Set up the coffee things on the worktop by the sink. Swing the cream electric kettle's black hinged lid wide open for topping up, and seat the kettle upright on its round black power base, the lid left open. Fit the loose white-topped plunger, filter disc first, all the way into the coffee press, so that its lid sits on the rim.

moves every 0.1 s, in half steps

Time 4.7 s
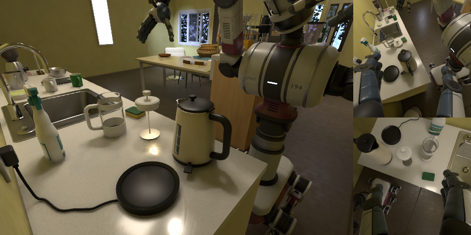C527 R478510466482586453406500535126t500425645i523574647m500574647r477574647e547469441 L567492346452554569588525541126t500576645i523426647m500426647r477426647e665492327

hold
Li500498499r500498499
Li500490495r500490495
Li500486493r500486493
Li500480489r500480489
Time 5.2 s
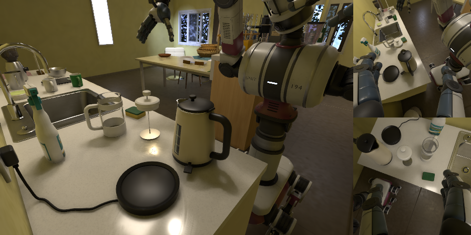C527 R478510466483586453406500535126t500425645i523574647m500574647r477574647e547469442 L567492346452554569588525541126t500576645i523418643m500426647r477418643e665492327

Li500485491r500485491
Li500487491r500487491
Li500491493r500491493
hold
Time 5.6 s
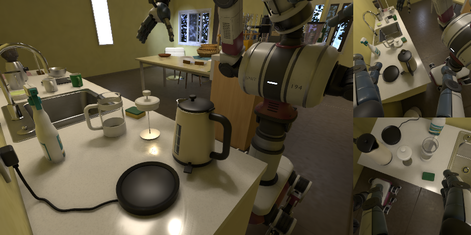C527 R478510466483586453406500535126t500425645i523574647m500574647r477574647e547469442 L567492346452554569588525541126t500576645i523399631m500426647r477399631e665492327

Lt500499500m500501500
R500504494498498501500 L493508505499498498500t500491500m500509500
R499512485496498501500 L482520515501494496500t500488500m500512500
R495522474492496503500 L463536528499488492500t500489500m500511500
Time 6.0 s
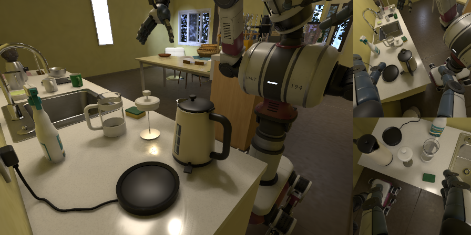C527 R478512464482585451406500534126t500425645i523574647m500574647r477574647e548469441 L564495348451555568587523544113t500567646i523398630m500436647r477398630e664491327

R493532462491492503500 L448552540500484489500t500491499m500511499
R493542451486490503500 L438562548499482485500t500493500m500511500
R492548443484490504500e495512480 L433568550499480485500t500494500m500511500
R491550439482490504500e494514479 L431570550499478485500t500494500m500512500
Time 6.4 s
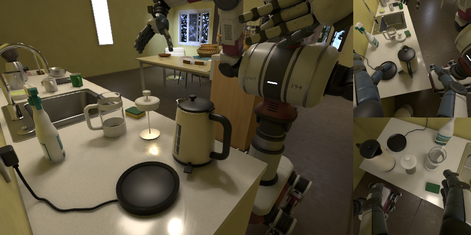C527 R477521453484579441404501527126t500425645i523574647m500574647r477574647e548471438 L551508357449560561582514555092t500559646i523398630m500449647r477398630e659488329

R491550439483488506500e493514481 L433570551499478485500t500493500m500512500
R491550439483488506500 L433570551498478484500t500492499m500512500
R491550439482488504500 L432568552499478485500t500491499m500512500
R493546445484490504500 L433568550499478485500t500491500m500512500
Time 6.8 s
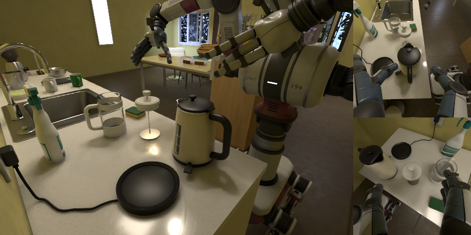C527 R475531440488571431402501519126t500425645i523574647m500574647r477574647e546474435 L536523368447566553574505567069t500550645i523398630m500463647r477398630e648483334

R493542451487492505500 L437564548499480485500t500491500m500511500
R495532462491494503500 L446552540499482490500t500491500m500505500
R497522473492494503500e488510491 L461538529500486494500t500491500m500504500
R499512485 L478522516501492496500t500489500
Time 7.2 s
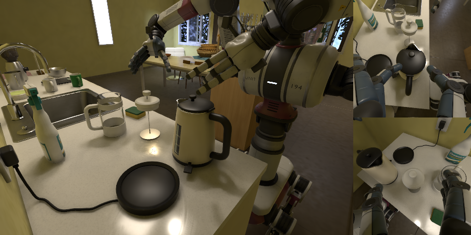C527 R474537433489566426401500514126t500425645i523574647m500574647r477574647e543476433 L527532374447570548567500574054t500542645i523398630m500470647r477398630e636479340

Lt500488500
Lt500497500m500507499
Lt500488497i500502502m500520494r500502502
L500500500t500497499i500500499m500502499r500500499
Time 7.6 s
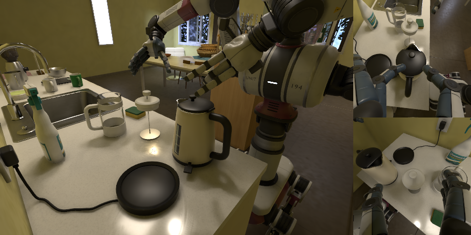C527 R474538432489566425401500514126t500425645i523574647m500574647r477574647e543476432 L526533375447571547566500575030t500531644i523398630m500483644r477398630e635479341

L499504503t500496500m500495501
L490514508i500498498r500498498
L481526517500502500500t500499501i500498498r500498498
R500500500 L470542528500504500500
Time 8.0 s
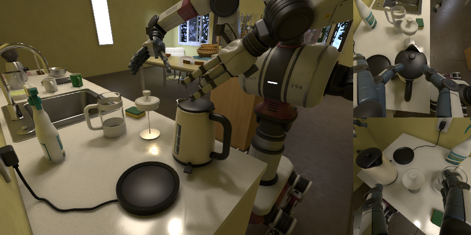C527 R474538432489566425401500514126t500425645i523574647m500574647r477574647e543476432 L523537378448571548567500574037t500529645i523401632m500474646r477401632e632480341

L463552534500504500500
L463550534
L470542528i500497498r500497498
L478532521
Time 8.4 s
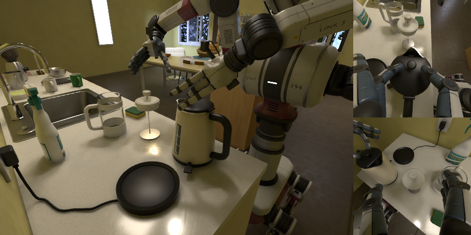C527 R474538432489566425401500514126t500425645i523574647m500574647r477574647e543476432 L517546383449571548568499573037t500529645i523401633m500474646r477401633e622483343

L484522514i500496496r500496496e478514499
L493512509
Li500498498
hold
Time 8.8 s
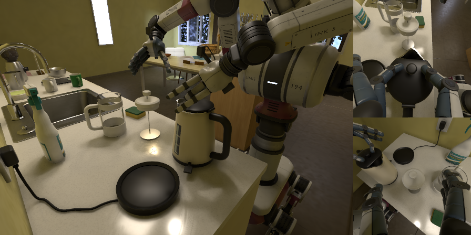C527 R474538432489566425401500514126t500425645i523574647m500574647r477574647e543476432 L514549385448571548568500573037t500529645i523398629m500474646r477398629e619485343

hold
Lt500499500
Lt500491500m500509500
Lt500496499i500501501m500505499r500501501
L500500500t500487496i500504504m500519494r500504503
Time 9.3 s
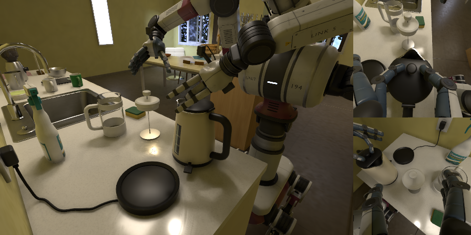C527 R474538432489566425401500514126t500425645i523574647m500574647r477574647e543476432 L514549385448571548568500573028t500524645i523398629m500479646r477398629e619485343

Lt500495500i500499500m500504500r500499500
L500500500500502500500t500497501i500499499m500497501r500499499
Lt500497500i500499499m500506499r500499500
Lt500487495i500502502m500524490r500505504
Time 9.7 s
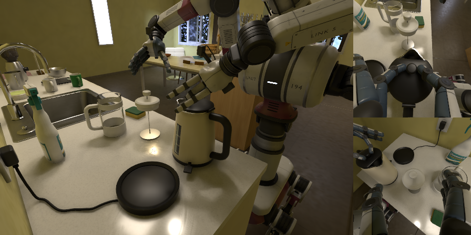C527 R474538432489566425401500514126t500425645i523574647m500574647r477574647e543476432 L515549385449571549569500573022t500520645i523399631m500480646r477398629e619485342

Lt500478489i500505504m500537480r500506505
Lt500478489i500507506r500506505
Lt500477490i500507506m500534482r500506505
Lt500479491i500506505m500532483r500506505
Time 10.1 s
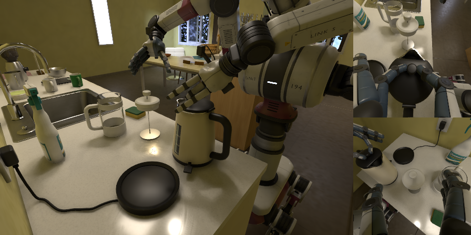C527 R474538432489566425401500514126t500425645i523574647m500574647r477574647e543476432 L514549385449571549569500573017t500518643i523405636m500483645r477404635e619485342

Lt500480491i500505504m500532484r500507505
Lt500481492m500531485r500507504
L502498499t500482492m500530485r500505503
L505490496504500505500i500501501m500529486r500505503
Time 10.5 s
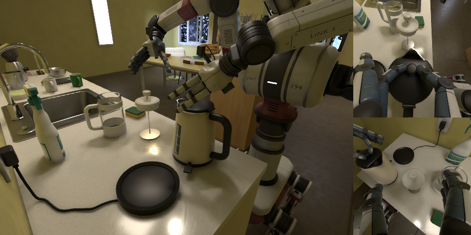C527 R474538432489566425401500514126t500425645i523574647m500574647r477574647e543476432 L514549386449571549568500573017t500518643i523411640m500483646r477412640e619485342

L508478493507500508500t500483493r500506504
L514468486511500513500m500528486r500505503
L519464481514500516500
L524466477517500517500m500528487r500501500
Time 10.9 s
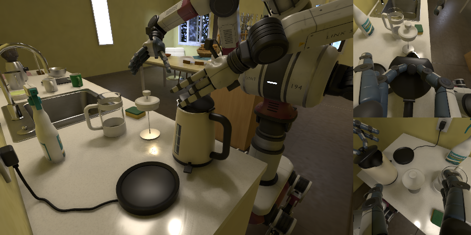C527 R474538433490566425401500514126t500425645i523574647m500574647r477574647e543476432 L517543383442562553568500573017t500518644i523411640m500483646r477418644e626488336

L527468473517500517500
L530474470517500517500t500483493m500527487r500501500
L533480469517500517500r500502501
L533486469516500515500
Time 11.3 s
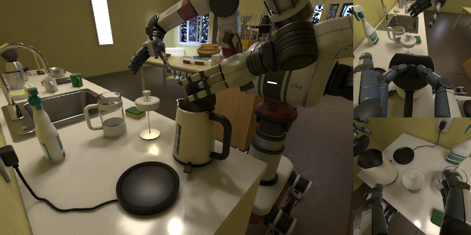C527 R474538432490566425401500514126t500425645i523574647m500574647r477574647e543476432 L522537378435547560568501573017t500518644i523411640m500483646r477419644e637496326

L532492470515502514500t500484494r500503501
L527498475512502510500
L522500479510500509500m500524489
L517504483507500508500t500488496m500521491r500501500
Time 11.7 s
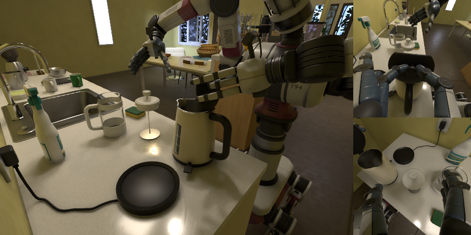C527 R474538432490566425401500514126t500425645i523574647m500574647r477574647e543476432 L528535372432535564568500573012t500516643i523411640m500486645r477422645e645506319

L515504484507500508500t500489496m500519492
Lt500491497m500517493
Lt500492497m500515494
Lt500493497m500513495
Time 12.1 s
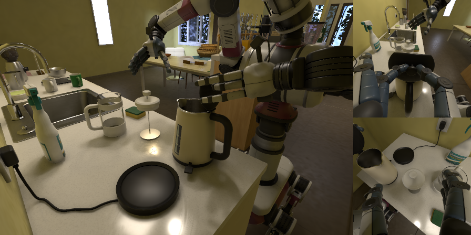C527 R474538432489566425401500514126t500425645i523574647m500574647r477574647e543476432 L530536371430530565568500573013t500517644i523411640m500486645r477423645e648510316

Lt500494498m500511496
Lt500495498m500509497
L503502497t500497499m500505499
L503500497t500499500m500500501
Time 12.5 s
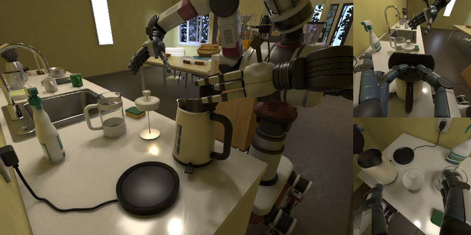C527 R474538432489566425401500514126t500425645i523574647m500574647r477574647e543476432 L530536371430531565568500573014t500518644i523411640m500485645r477423645e648510316

L505500496t500501500m500498500
L506498494t500502500m500497500
L512496487t500504499m500497499
L520492480t500509500i500495497m500492500r500492496
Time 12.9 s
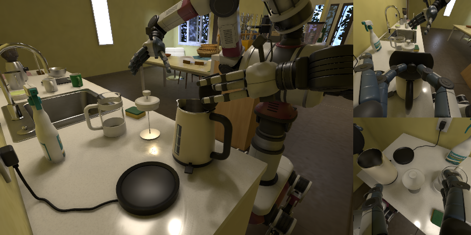C527 R474538432490566425401500514126t500425645i523574647m500574647r477574647e543476432 L532535369430531565568500573021t500520644i523411640m500481646r477423645e650510316

L519492483t500515500i500493495m500485500r500483491
Li500491493
Lr500487491
Lt500505500i500493494r500490492
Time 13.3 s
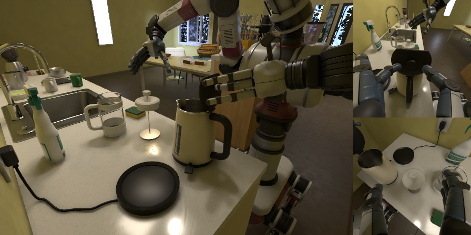C527 R474538432489566425401500514126t500425645i523574647m500574647r477574647e543476432 L534534367430531565568500573048t500533644i523405636m500467646r477406636e653510316

Li500493494r500492493
Lt500500501i500498499m500501500r500509506
Li500507506r500515510
Li500508506r500515510
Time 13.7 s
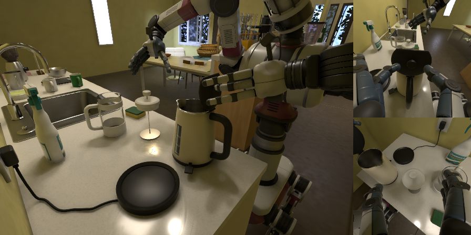C527 R474538432489566425401500514126t500425645i523574647m500574647r477574647e543476432 L534534367431531565568500573050t500535645i523403634m500467646r477409637e653510316

Li500515510r500516508
Li500516509r500516508
Li500516509r500517507
Li500517507r500517506
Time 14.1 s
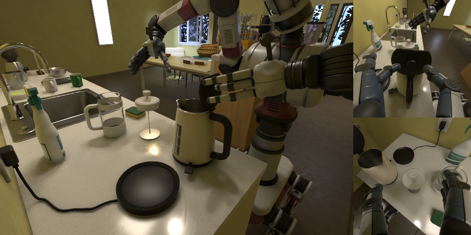C527 R474538432489566425401500514126t500425645i523574647m500574647r477574647e543476432 L534534367431531565568500573049t500534645i523421645m500467646r477427647e653510316

Li500514505r500517505
Lr500517504
Li500509502r500518503
Li500509502r500518502
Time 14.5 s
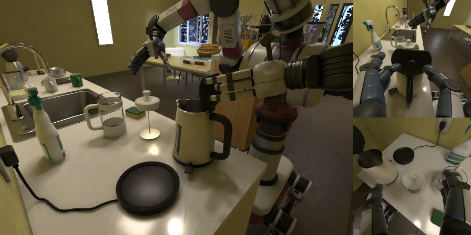C527 R474538432489566425401500514126t500425645i523574647m500574647r477574647e543476432 L534534367431531565568500573049t500534645i523435650m500467646r477448652e653510316

Li500508501r500518501
Lt500500499i500507501r500518500
Li500506500r500517499
Ri500503499r500503499 Li500506500r500517498
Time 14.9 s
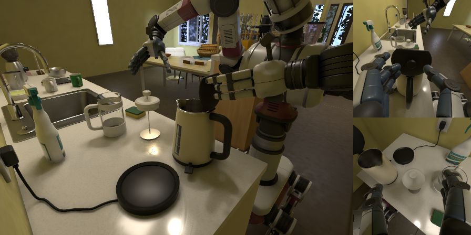C527 R474538432489566425401500514126t500425645i523574647m500574647r477574647e543476432 L534534367431531565568500573049t500534645i523444652m500467646r477469653e653510316

Ri500511495r500511495 Li500506500r500517497
Ri500517491r500517491 Li500506500r500517496
Ri500521487r500521487 Li500506499r500516495
Ri500517489r500517489 Li500505499r500516494
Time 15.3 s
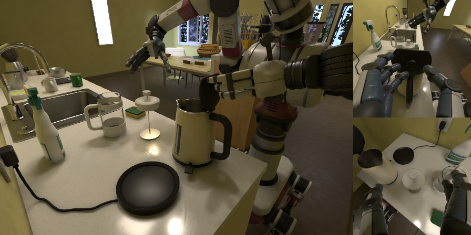C527 R474538432489566425401500514126t500425645i523589639m500574647r477589639e543476432 L534534367431531565568500573049t500534645i523452651m500467646r477489649e653510316

Ri500511492r500511492 Li500505499r500515493
Ri500507494r500507494 Li500505499r500515493
Li500505499r500514492
Rt500501500m500499500 Li500505498r500512492
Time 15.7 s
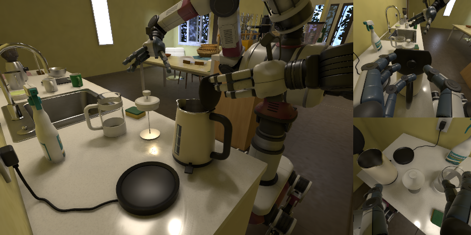C527 R474538432489566425401500514126t500424645i523601630m500574647r477601630e543476432 L534534367431531565568500573049t500534645i523458650m500467646r477507641e653510316

Rt500509500m500491500 L505500496i500505498r500509493
Rt500512500m500488500 L514502491i500505498r500506494
Rt500511500m500489500 L523506481i500505498r500504495
Rt500509499m500490499 L531508474i500504498r500503495
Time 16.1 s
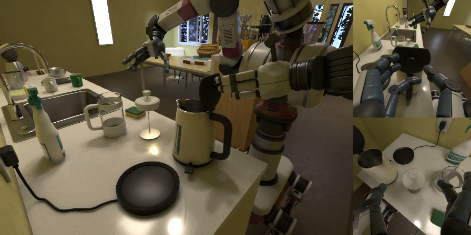C527 R474538432489566425401500514112t500433646i523602629m500563647r477602629e543476432 L536534366431531565568500573049t500534645i523464648m500467646r477515633e656511316

Rt500507499m500489499 L538514469r500502495
Rt500506500m500489500 L542520468r500502495
Rt500507500m500488500 L536528470r500502495
Rt500507500m500487500 L530538477503500501500r500502495
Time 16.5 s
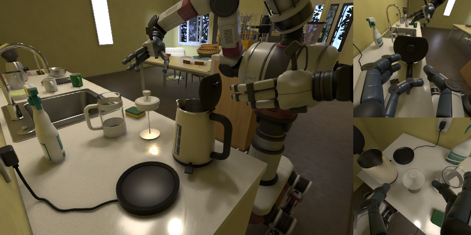C527 R474538432490566425401500514092t500441645i523602629m500551647r477602629e543476433 L544538359430531565568500573049t500534645i523467646m500467646r477519627e664515315

Rt500508500m500488500 L522550484r500502495
Rt500509500m500488500 L515556488503500503500r500502495
Rt500509500m500495500 L508558493r500502495
Rt500509500m500495500 L505558496503502503500r500501495
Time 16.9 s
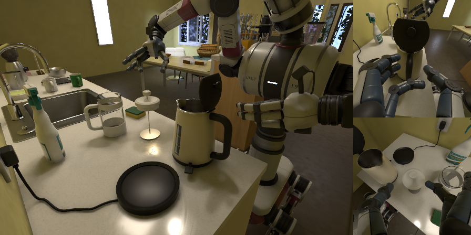C527 R474538432489566425401500514067t500451645i523602629m500536647r477602629e543476432 L548550356430528565568500573049t500534645i523467646m500467646r477521620e668523313

Rt500509500m500496500 L502558499r500501495
Rt500509500 L500560500503500501500r500501495e499542492
Rt500511500 L500556500501500502500r500501495e497544492
Rt500503500i500499501m500492499r500499501 L500550500501500504500r500501495e498538494
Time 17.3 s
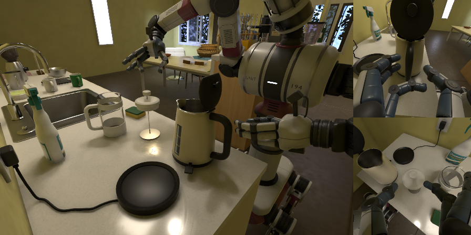C527 R474538432489566425401500514054t500461645i523602629m500533647r477602629e543477432 L549562356430526566569500573049t500534645i523467646m500467646r477522614e667531311

Rt500512497i500498502m500479494r500498502 L499540498r500500495
Rt500503499i500501500m500498499r500501500 L500528500503500501500r500500495
Rm500507501 L501518502r500500495
Rt500499501 L500508500r500500495
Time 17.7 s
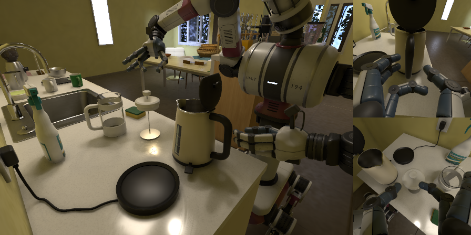C527 R474537432489566425401500514040t500467644i523603629m500525645r477603629e543476432 L549568356429524567569500573049t500534645i523467646m500467646r477523608e667536310

Lr500500495
Lr500500495
Lr500499495
L498500501r500499495
L489504510r500499496
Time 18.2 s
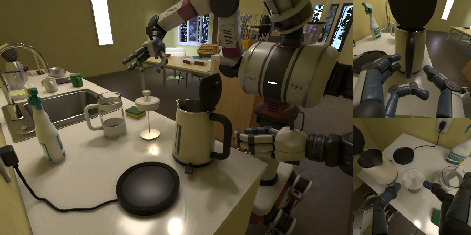C527 R474538432489566425401500514048t500466645i523603629m500532646r477603629e543477432 L548569356429524567569500573049t500534645i523467646m500467646r477522601e667536310

L478508521500498500500
L472510529
L470510530
L473510527
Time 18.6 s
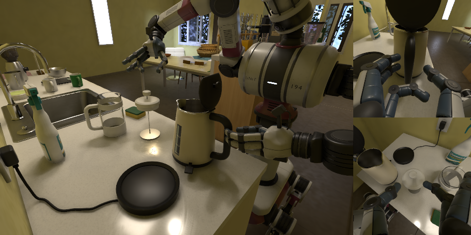C527 R474538432489566426401500514048t500466645i523603629m500532646r477603629e543477432 L543570361429524566568500573049t500534645i523467646m500467646r477522597e660537310

L476510521500498500500
L481506517
L485504516
L488504513
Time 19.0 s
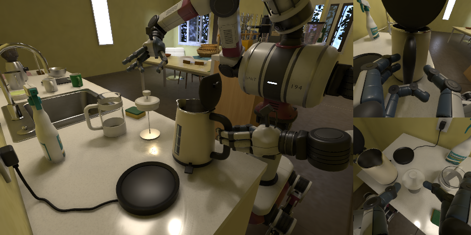C527 R474538432489566426401500514048t500466645i523603629m500532646r477603629e543477432 L539572365429524566568500574049t500534645i523467646m500467646r477522597e655538310

L489504510
L494502506
hold
Lr500500501
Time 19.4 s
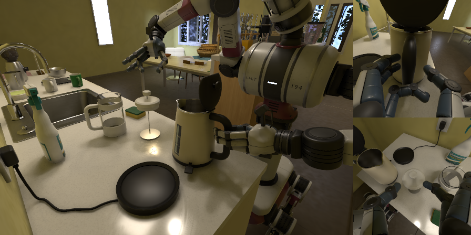C527 R474538432489566425401500514048t500466645i523603629m500532646r477603629e543477432 L537572366428524566568500574049t500534645i523467646m500467646r477522597e653538310

hold
Lt500499500i500502500m500502500r500500502
Lt500485501i500507502m500507502
Lt500478496i500516496m500516496
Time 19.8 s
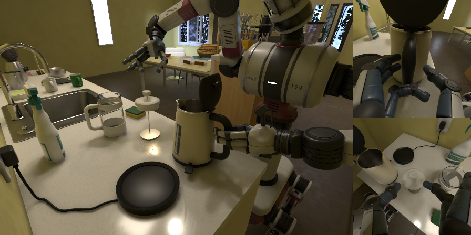C527 R474538432489566425401500514048t500466645i523603629m500532646r477603629e543477432 L537572366428524566568500574045t500532645i523469647m500469647r477522598e654538310

Lt500471488i500516496m500516496r500499501
Lt500472486i500516495m500516496
Lt500474483i500515494m500515494
Lt500478483i500514494m500514494
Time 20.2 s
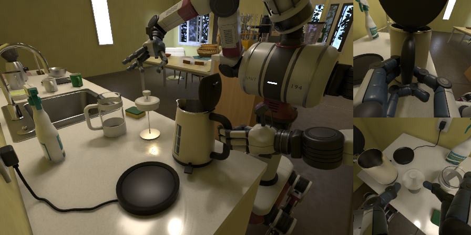C527 R474538432489566425401500514048t500466645i523603629m500532646r477603629e543477432 L537572367428524566568500574000t500504635i523488642m500486643r477522597e653538310

Lt500479479i500514493m500514493r500499501
L499500498t500479478i500514493m500514493
Li500514492r500499504
Lt500480479r500499507
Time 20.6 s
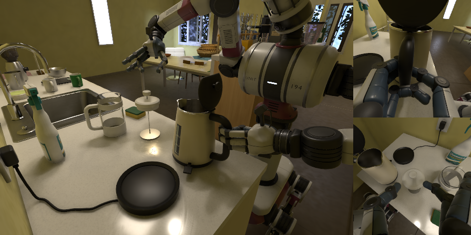C527 R474538432489566425401500514048t500466645i523603629m500532646r477603629e543477432 L537573367429525565568500574000t500500633i523493639m500488642r477522594e653537310

Li500513492
Li500513492r500497509
hold
L502494499
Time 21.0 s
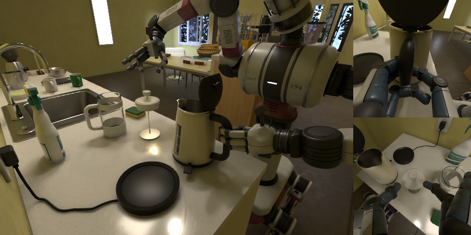C527 R474538432489566425401500514048t500466645i523603629m500532646r477603629e543477432 L537573367429526565567499574000t500500634i523495638m500488641r477523594e653537310

L504480499506502504500
L506462500510504505500
L508444499513504506500r500499505
L503438497513504508500r500498508
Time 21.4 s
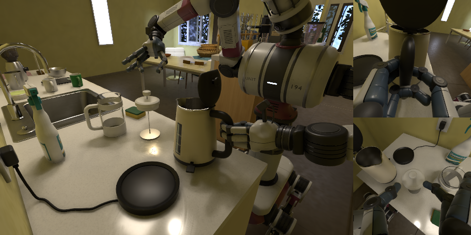C527 R474538432489566425401500514048t500466645i523603629m500532646r477603629e543477432 L538567366430523568569496573000t500500634i523494639m500488641r477523592e654535310

L488436483514502510500r500497509
L466448465514496510500i500514490r500495511
L446468451510490509500
L436486444507486508500
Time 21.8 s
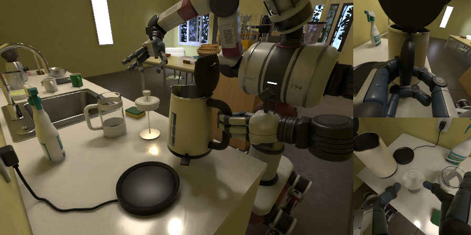C527 R474538432489566425401500514048t500466645i523603629m500532646r477603629e543476432 L532558360428518567567493574000t500500634i523495639m500488641r477523592e651533310

L430494440505484507500
L430494440505484507500
L432496441505484507500
L436496446503484508500
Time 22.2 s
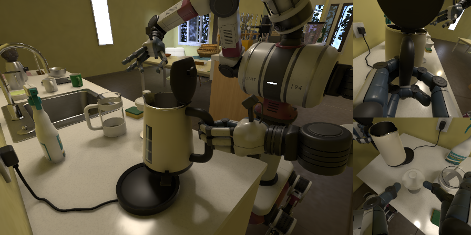C527 R474538432489566426401500514048t500466645i523603629m500532646r477603629e543476432 L517558347422518559559492580000t500500634i523494639m500488642r477523592e641533311

L448498455503488508500
L459502464
L470504470503496509500
L479504478e482540502
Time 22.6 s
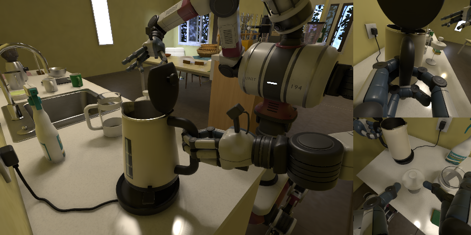C527 R474538432489566426401500514048t500466645i523603629m500532646r477603629e543476432 L507559338419518555555492583000t500500634i523494639m500488642r477523592e633535313

L483502483e486536503
L486502486e486528503
L493500492503500509500
hold
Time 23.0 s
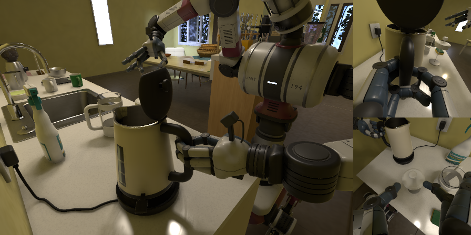C527 R474538432490566426401500514048t500466645i523603629m500532646r477603629e543476432 L504561334418518555554492584000t500500634i523494639m500487642r477523592e630538314

L501492502504500511500
hold
L503494501504500511500
hold
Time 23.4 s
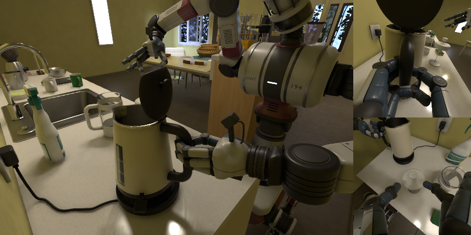C527 R474538432489566425401500514048t500466645i523603629m500532646r477603629e543476432 L504561334418516555554493584000t500499634i523493639m500487642r477523592e630539313

hold
L501492504
hold
L501492502503500509500
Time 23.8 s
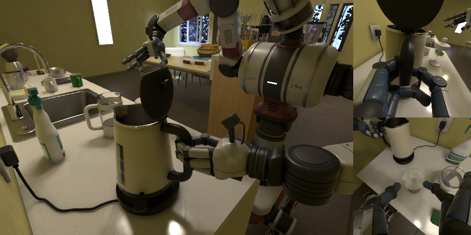C527 R474538432490566425401500514048t500466645i523603629m500532646r477603629e543476432 L504561334418515555555493584000t500500634i523493639m500487642r477523592e630540313

L501492504
L501490504
hold
hold
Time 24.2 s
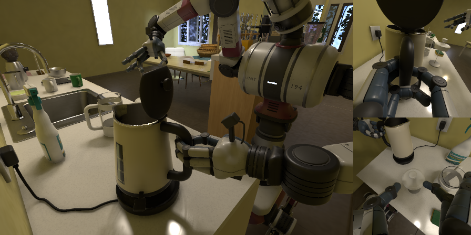C527 R474538432490566426401500514048t500466645i523603629m500532646r477603629e543476432 L504560335418515555554493584000t500500634i523493639m500487642r477523592e630540313

hold
L506506504500500506500
L508516506498500507500
L508522506498500507500
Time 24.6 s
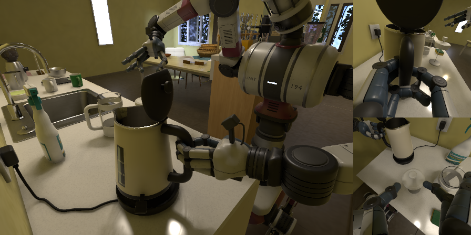C527 R474538432490566426401500514048t500466645i523603629m500532646r477603629e543476432 L505563335418516555554494584000t500499634i523493639m500487642r477523592e631540313

L508520504498500507500
L505518502
L503514501
L501510502
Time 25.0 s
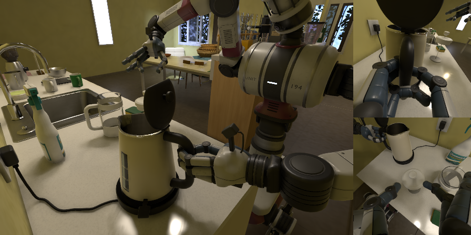C527 R474538432490566426401500514048t500466645i523603629m500532646r477603629e543476432 L505568335418517554554495584000t500500634i523493639m500487642r477523592e631542313

L501508502
L503508503
hold
hold
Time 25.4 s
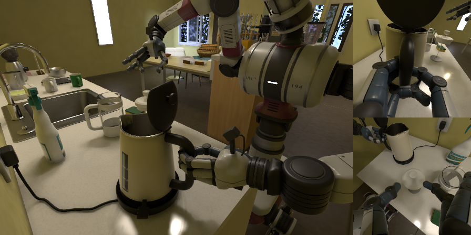C527 R474538432489566426401500514048t500466645i523603629m500532646r477603629e543476432 L506569335417517554554496584000t500500634i523494638m500487642r477522592e631543313

Lr500498508
hold
Lt500511502i500490502m500493498r500497510
Lt500518505i500489503m500492499r500495511
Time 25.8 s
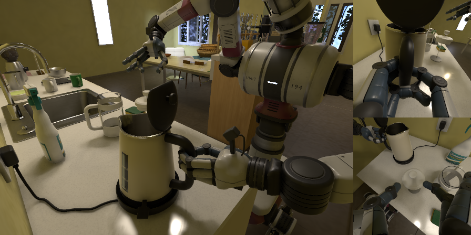C527 R474538432489566426401500514048t500466645i523603629m500532646r477603629e543476432 L506569335417516554554496584000t500500634i523493639m500487641r477522592e631544313

Lt500517506i500485505m500488502
Lt500514503i500485504m500485504r500495511
Lt500512501i500484503m500484503
Lt500511500i500484503m500484502r500499506
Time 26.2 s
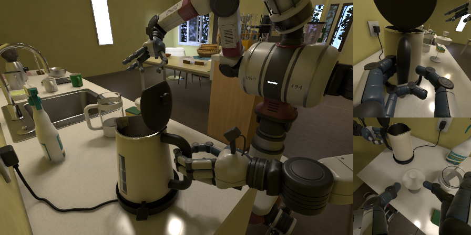C527 R475538432489566426401500514048t500466645i523603629m500532646r477603629e543476432 L506568336417514554554496584031t500518640i523473645m500469645r477519603e632545313

L498510501499500492500t500516501i500486501m500486500r500502499
Lt500518503i500489499m500493500r500504493
Li500494499m500498499r500504491
Lm500501500r500503493
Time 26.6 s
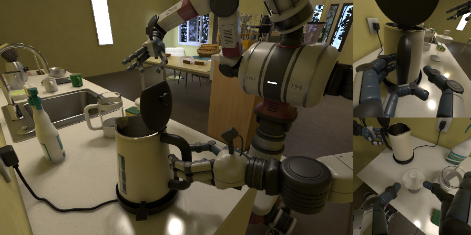C527 R474538432489566425401500514048t500466645i523603629m500532646r477603629e543476432 L506570336418517554554495584060t500536643i523459645m500458645r477522598e631544313

Lt500505502i500500501m500501501r500502497
Lt500504501
hold
L500500500
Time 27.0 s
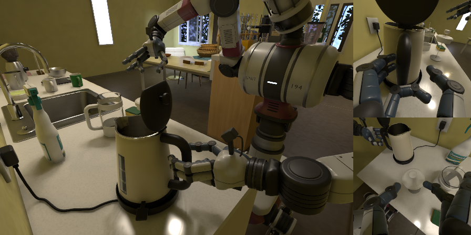C527 R474538432489566425401500514048t500466645i523603629m500532646r477603629e543476432 L506570336418517554554495584065t500541645i523459646m500458646r477524595e631544313

hold
L499500498
L499502498t500501500
hold
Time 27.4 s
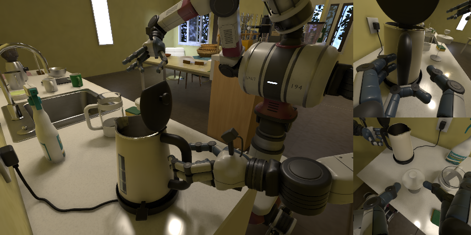C527 R474538432489566425401500514048t500466645i523603629m500532646r477603629e543476432 L506570335418517554554495584065t500542645i523459646m500459646r477524595e631544313

hold
hold
R498506494t500502500m500497500 L514496491
R498516488t500508498i500498502m500489498r500498502 L529494479
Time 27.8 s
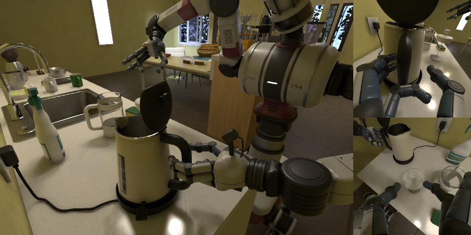C527 R474538432490566425401500514047t500466645i523603629m500531646r477603629e543477432 L506570335418517554554495584066t500542645i523459646m500459646r477524595e632544313

R497526480t500503500i500499500m500496500r500499500 L544490469
R498532475t500501500m500501501 L552486467498502501500
R496542470t500498501i500501499m500505501r500501499 L556478461497504499500
R494546466i500504496r500504496e495506498 L558470460497506497500
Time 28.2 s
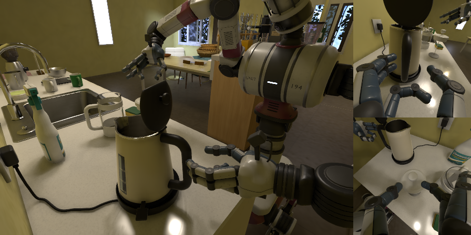C527 R474544428490566425401500514040t500470645i523599632m500527646r477599632e542479429 L515568329418518554555495584066t500542645i523459646m500459646r477524595e641541311

R494542466i500504496r500504496e496502501 L559456458492510494500
R496534472e495508493 L559444458488514491500
R496528476i500502498r500502498 L558434456486518490500
R496522478 L557432458486518490500
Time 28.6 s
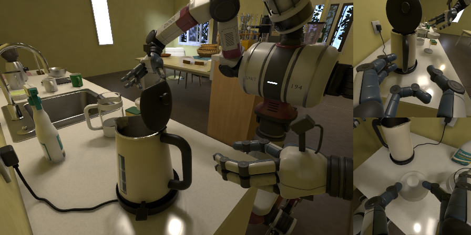C527 R473553421490566425401500514043t500469645i523599632m500530646r477599632e541481428 L530556319424526560562498579066t500542645i523459646m500459646r477524595e648531311

R498516482i500502498r500502498 L555434459488518490500
R498512488 L551440465488516490500
R500506494 L537454474491514493500
R499502496 L524468483494510496500
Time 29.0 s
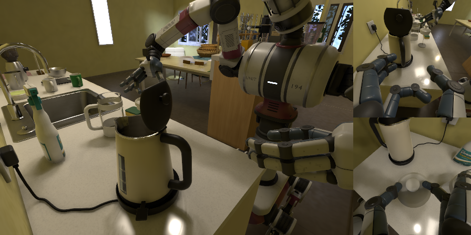C527 R472555418490566425401500514043t500469645i523598633m500530646r477598633e541482427 L540544312433536565570500572066t500542645i523459646m500459646r477524595e649523312

Ri500503498r500503498 L512484492497506497500
hold
Ri500504496r500504496 L500500500
Ri500503497r500503497
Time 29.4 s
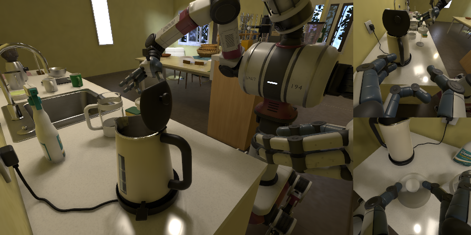C527 R472555418489566425401500514043t500469645i523600632m500530646r477600632e541482427 L542542311435538566572500570066t500542645i523459646m500459646r477524595e649521312

hold
Rt500505500m500495500
hold
Rt500505500
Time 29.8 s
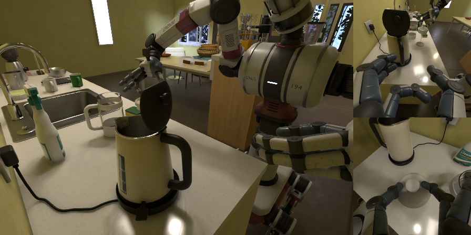C527 R472555418489566425401500514036t500472645i523602629m500526646r477602629e541482427 L542542311435537566572500570066t500542645i523459646m500459646r477524595e649522312

Rt500505500m500496500
Rt500505500m500496500
Rt500505500m500496500
Rt500505500m500495500
Rt500503499m500496499
Rt500507497i500497503m500488496r500497503
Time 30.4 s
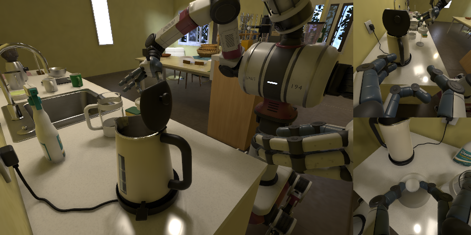C527 R472555418489566425401500514028t500477645i523602629m500523647r477602629e541482427 L542542311435537566572500570066t500542645i523459646m500459646r477524595e649522312

Rt500512496i500494505m500481493r500494505
Rt500514495m500478492
Rt500515495i500494505m500478492r500494505
Ri500494505m500478492r500494505
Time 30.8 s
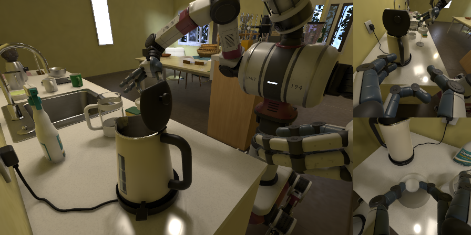C527 R472555418489566425401500514025t500478645i523597634m500521646r477597634e541482427 L542542311435537566572500570066t500542645i523459646m500459646r477524595e649522312

Rt500516494i500493505m500478491r500493505
Ri500493505m500477491r500493505
R500496500
R500478500i500496503r500496503
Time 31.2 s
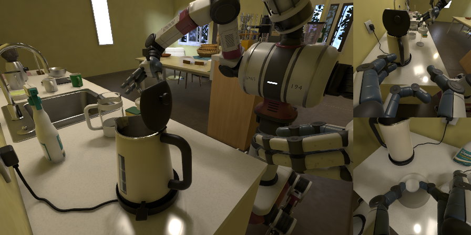C527 R472555418489566425401500514025t500478645i523590639m500521646r477590639e541482427 L542542311435537566572500570066t500542645i523459646m500459646r477524595e649522312

R500458500e517488505
R501432502i500499500r500499500
R499420503e531462533
R496428501e526462537
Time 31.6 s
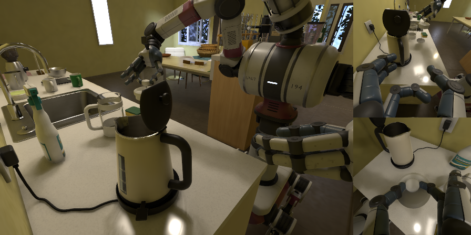C527 R472543418489566426401500514025t500478645i523585643m500521646r477585643e546477430 L542542311435537566572500570066t500542645i523459646m500459646r477524595e649522312

R496448501e515478524
R498472501e507492508
hold
hold
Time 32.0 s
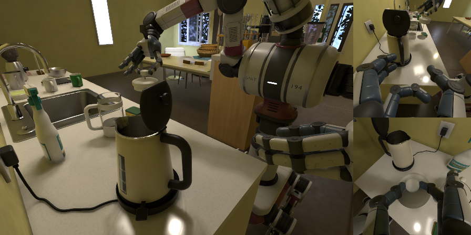C527 R471536418489566426401500514025t500478645i523583644m500521646r477583644e548474433 L542542311435537566572500570066t500542645i523459646m500459646r477524595e649522312

hold
R494484500497500499500
R486464503499500498500 L500500500
R477442506499500498500
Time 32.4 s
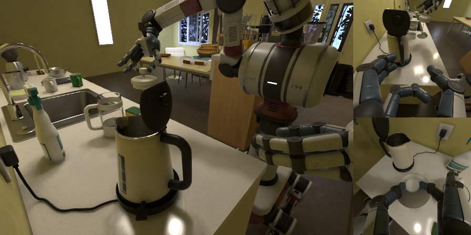C527 R470532418490566425401501514025t500478645i523583644m500521646r477583644e548473435 L542542311435537566572500570066t500542645i523459646m500459646r477524595e649522312

R470424506499500496500e487490522
R464414506499500496500e478492527
R458414507499500496500e471492532
R445424511499500496500
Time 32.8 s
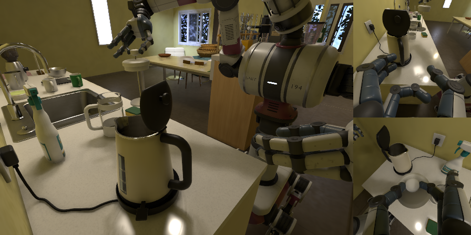C527 R463516419492566425401503514025t500478645i523583644m500521646r477583644e543471440 L542543311435537566572500570066t500542645i523459646m500459646r477524595e649522312

R433440513499500496500
R423468517499500496500
R418486514497500497500
R418498514497502497500e419534540
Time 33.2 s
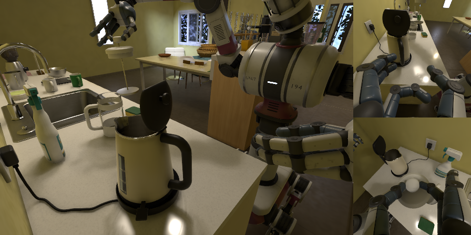C527 R447507422495566425401507513025t500478645i523583644m500521646r477583644e528474450 L542543311435537566572500570066t500542645i523459646m500459646r477524595e649522312

R419502516e419540540
R421504516497502499500e418548544
R426504514497500497500
R448512510
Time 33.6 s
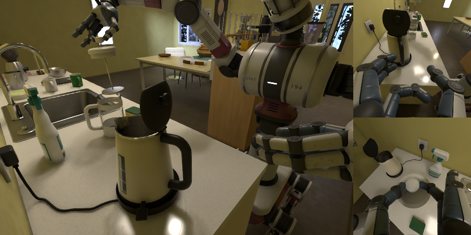C527 R431508425496566425401510513025t500478645i523583644m500521646r477583644e511484459 L542542311435538566572500570066t500542645i523459646m500459646r477524595e649522312

R472518506
R492512501
hold
hold
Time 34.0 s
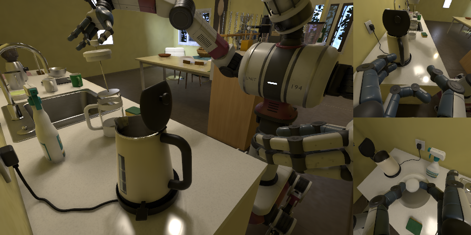C527 R427510425496565424401510513025t500478645i523583644m500521646r477583644e507487461 L542542311435537566572500570066t500542645i523459646m500459646r477524595e649522312

hold
R502502499
R500506500
R500510500
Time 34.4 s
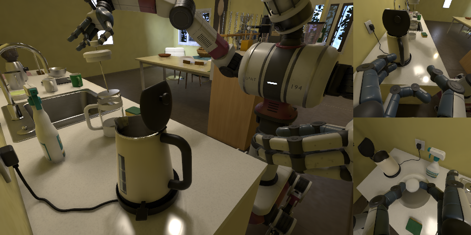C527 R427511425496565424401510513025t500478645i523583644m500521646r477583644e507487461 L542542311435537566572500570066t500542645i523459646m500459646r477524595e649522312

R498510501
R500508500
R500510500
R500510500
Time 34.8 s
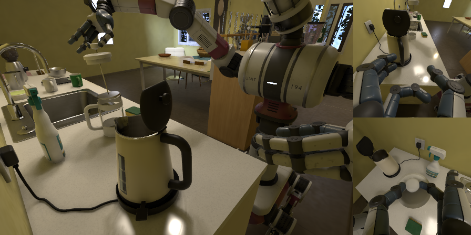C527 R427513425496565424401510513025t500478645i523583644m500521646r477583644e507487460 L542542311435537566572500570066t500542645i523459646m500459646r477524595e649522312

R500510500
hold
hold
hold
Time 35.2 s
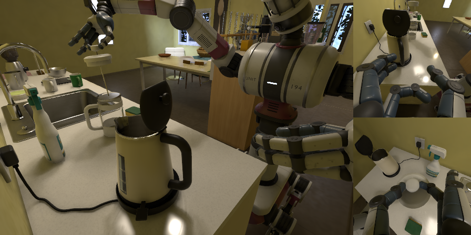C527 R427515425496565424401510513025t500478645i523583644m500521646r477583644e508487460 L542542311435537566572500570066t500542645i523459646m500459646r477524595e649522312

R504516501501500502500
R510536499502500506500
R518552496503500509500e528486460
R520558497502500512500e529488458
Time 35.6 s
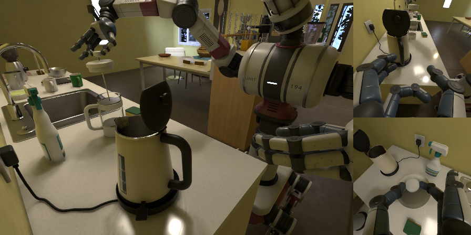C527 R429521425493565425401506513025t500478645i523583644m500521646r477583644e511485455 L542542311435538566572500570066t500542645i523459646m500459646r477524595e649522312

R518564498501500510500e523496462
R515568499503500508500e513502470
R508570499e501508480
R504568501501500502500e495514485
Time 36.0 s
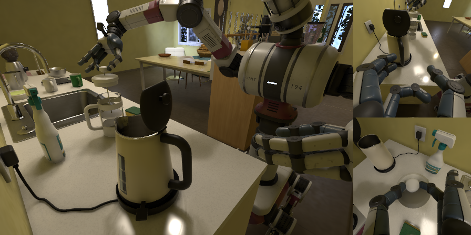C527 R431534425489565425401500514025t500478645i523583644m500521646r477583644e514485449 L542542311435538566572500570066t500542645i523459646m500459646r477524595e649522312

R503556501
R500542500
R501522502
hold
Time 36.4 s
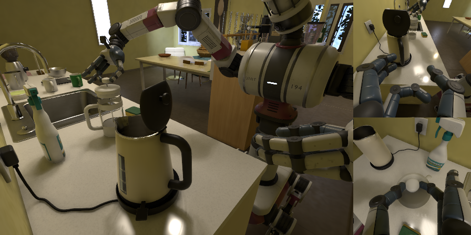C527 R432545425489565425401499514025t500478645i523583644m500521646r477583644e512488448 L542542311435538566572500570066t500542645i523459646m500459646r477524595e649522312

hold
hold
hold
R500502500
R500506500
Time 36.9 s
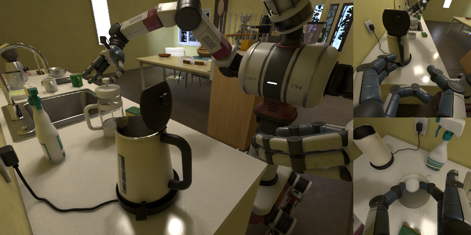C527 R432545425489565425401499514025t500478645i523583644m500521646r477583644e512488448 L542542311435537566572500570066t500542645i523459646m500459646r477524595e649522312

R500510500
R500510500
R500510500
R502510499
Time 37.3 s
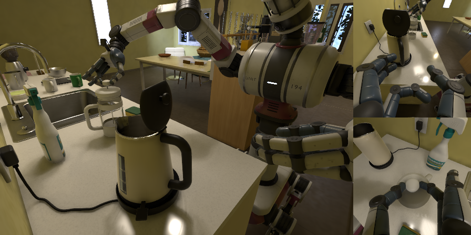C527 R432547425489565425401499514025t500478645i523583644m500521646r477583644e512488448 L542542311435537566572500570066t500542645i523459646m500459646r477524595e649522312

R500510500
R500510500
R500512500
R500512500
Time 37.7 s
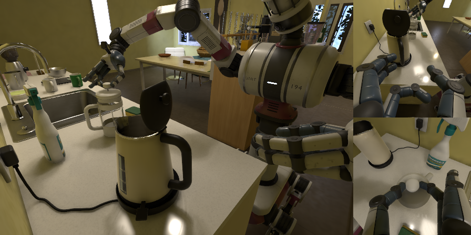C527 R432550425489565425401499514025t500478645i523583644m500521646r477583644e511489447 L542542311435537566572500570066t500542645i523459646m500459646r477524595e649522312

R500510500
R500512500
R500500500
hold
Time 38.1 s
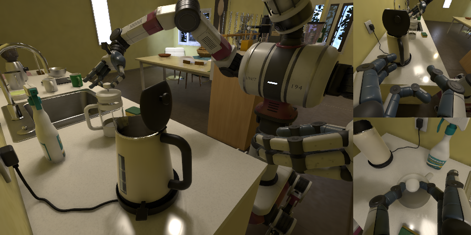C527 R432550425489565425401499514025t500479644i523583644m500521646r477583644e511489448 L542543311435537566572500570066t500542645i523459646m500459646r477524595e649522312

hold
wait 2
Rt500515495i500506496m500476490r500506496
Rt500511497i500504497m500483494r500504497
R499498503t500503499i500501499m500495499r500501499
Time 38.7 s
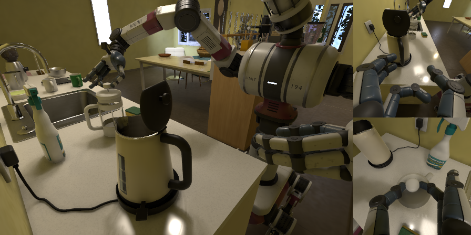C527 R432550425489565425401499514025t500478645i523582644m500521646r477582644e511489447 L542542311435537566572500570066t500542645i523459646m500459646r477524595e649522312

Rt500499500i500501500m500501500r500500501
R501496504t500498500i500501499m500502500r500501499
R501494504t500497500m500503500
R501490510t500495500i500502499m500504500r500502499
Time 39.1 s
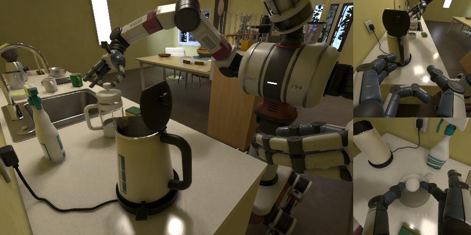C527 R432549426489565425401499514031t500476645i523582644m500525647r477582644e512489448 L542542311435537566572500570066t500542645i523459646m500459646r477524595e649522312

R502482518t500487500i500510494m500513500r500510494
R506464536t500479500i500513492m500520500r500513492
R508446552t500481500i500515489r500510493
R512430568i500510492r500511492e510474535
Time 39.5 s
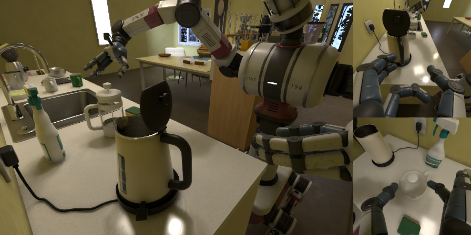C527 R433540434489565425401499514067t500458645i523596635m500543647r477593637e513485452 L542542311435537566572500570066t500542645i523459646m500459646r477524595e649522312

R512424576i500508493
R512424576r500508494
R512430570t500498500r500507494
R509446554i500502498r500504496
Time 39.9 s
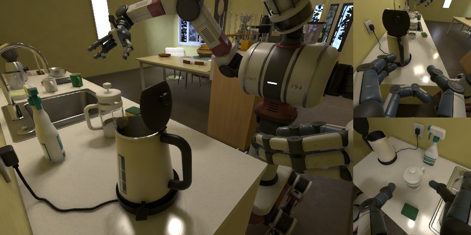C527 R436525450489565425401499514074t500454645i523601630m500545647r477601631e515479462 L542542311435537566572500570066t500542645i523459646m500459646r477524595e649522312

R506464534r500503497
R502482516
hold
hold
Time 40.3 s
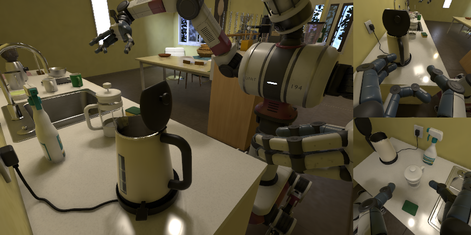C527 R436522453489565425401499514074t500453645i523602629m500545647r477603629e515478466 L542542311435537566572500570066t500542645i523459646m500459646r477524595e649522312

hold
hold
hold
hold
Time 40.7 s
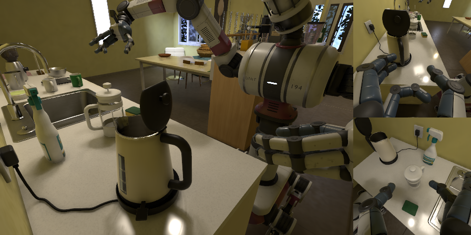C527 R436522453489565425401499514074t500453645i523602629m500545647r477603629e515478466 L542542311435537566572500570066t500542645i523459646m500459646r477524595e649522312

hold
hold
hold
hold
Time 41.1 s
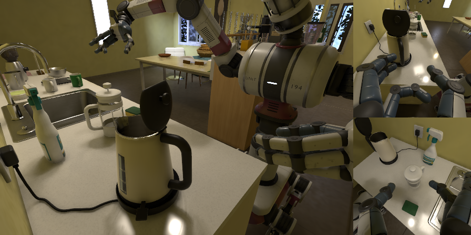C527 R436522453489565425401499514074t500453645i523602629m500545647r477603629e515478466 L542542311435537566572500570066t500542645i523459646m500459646r477524595e649522312

done
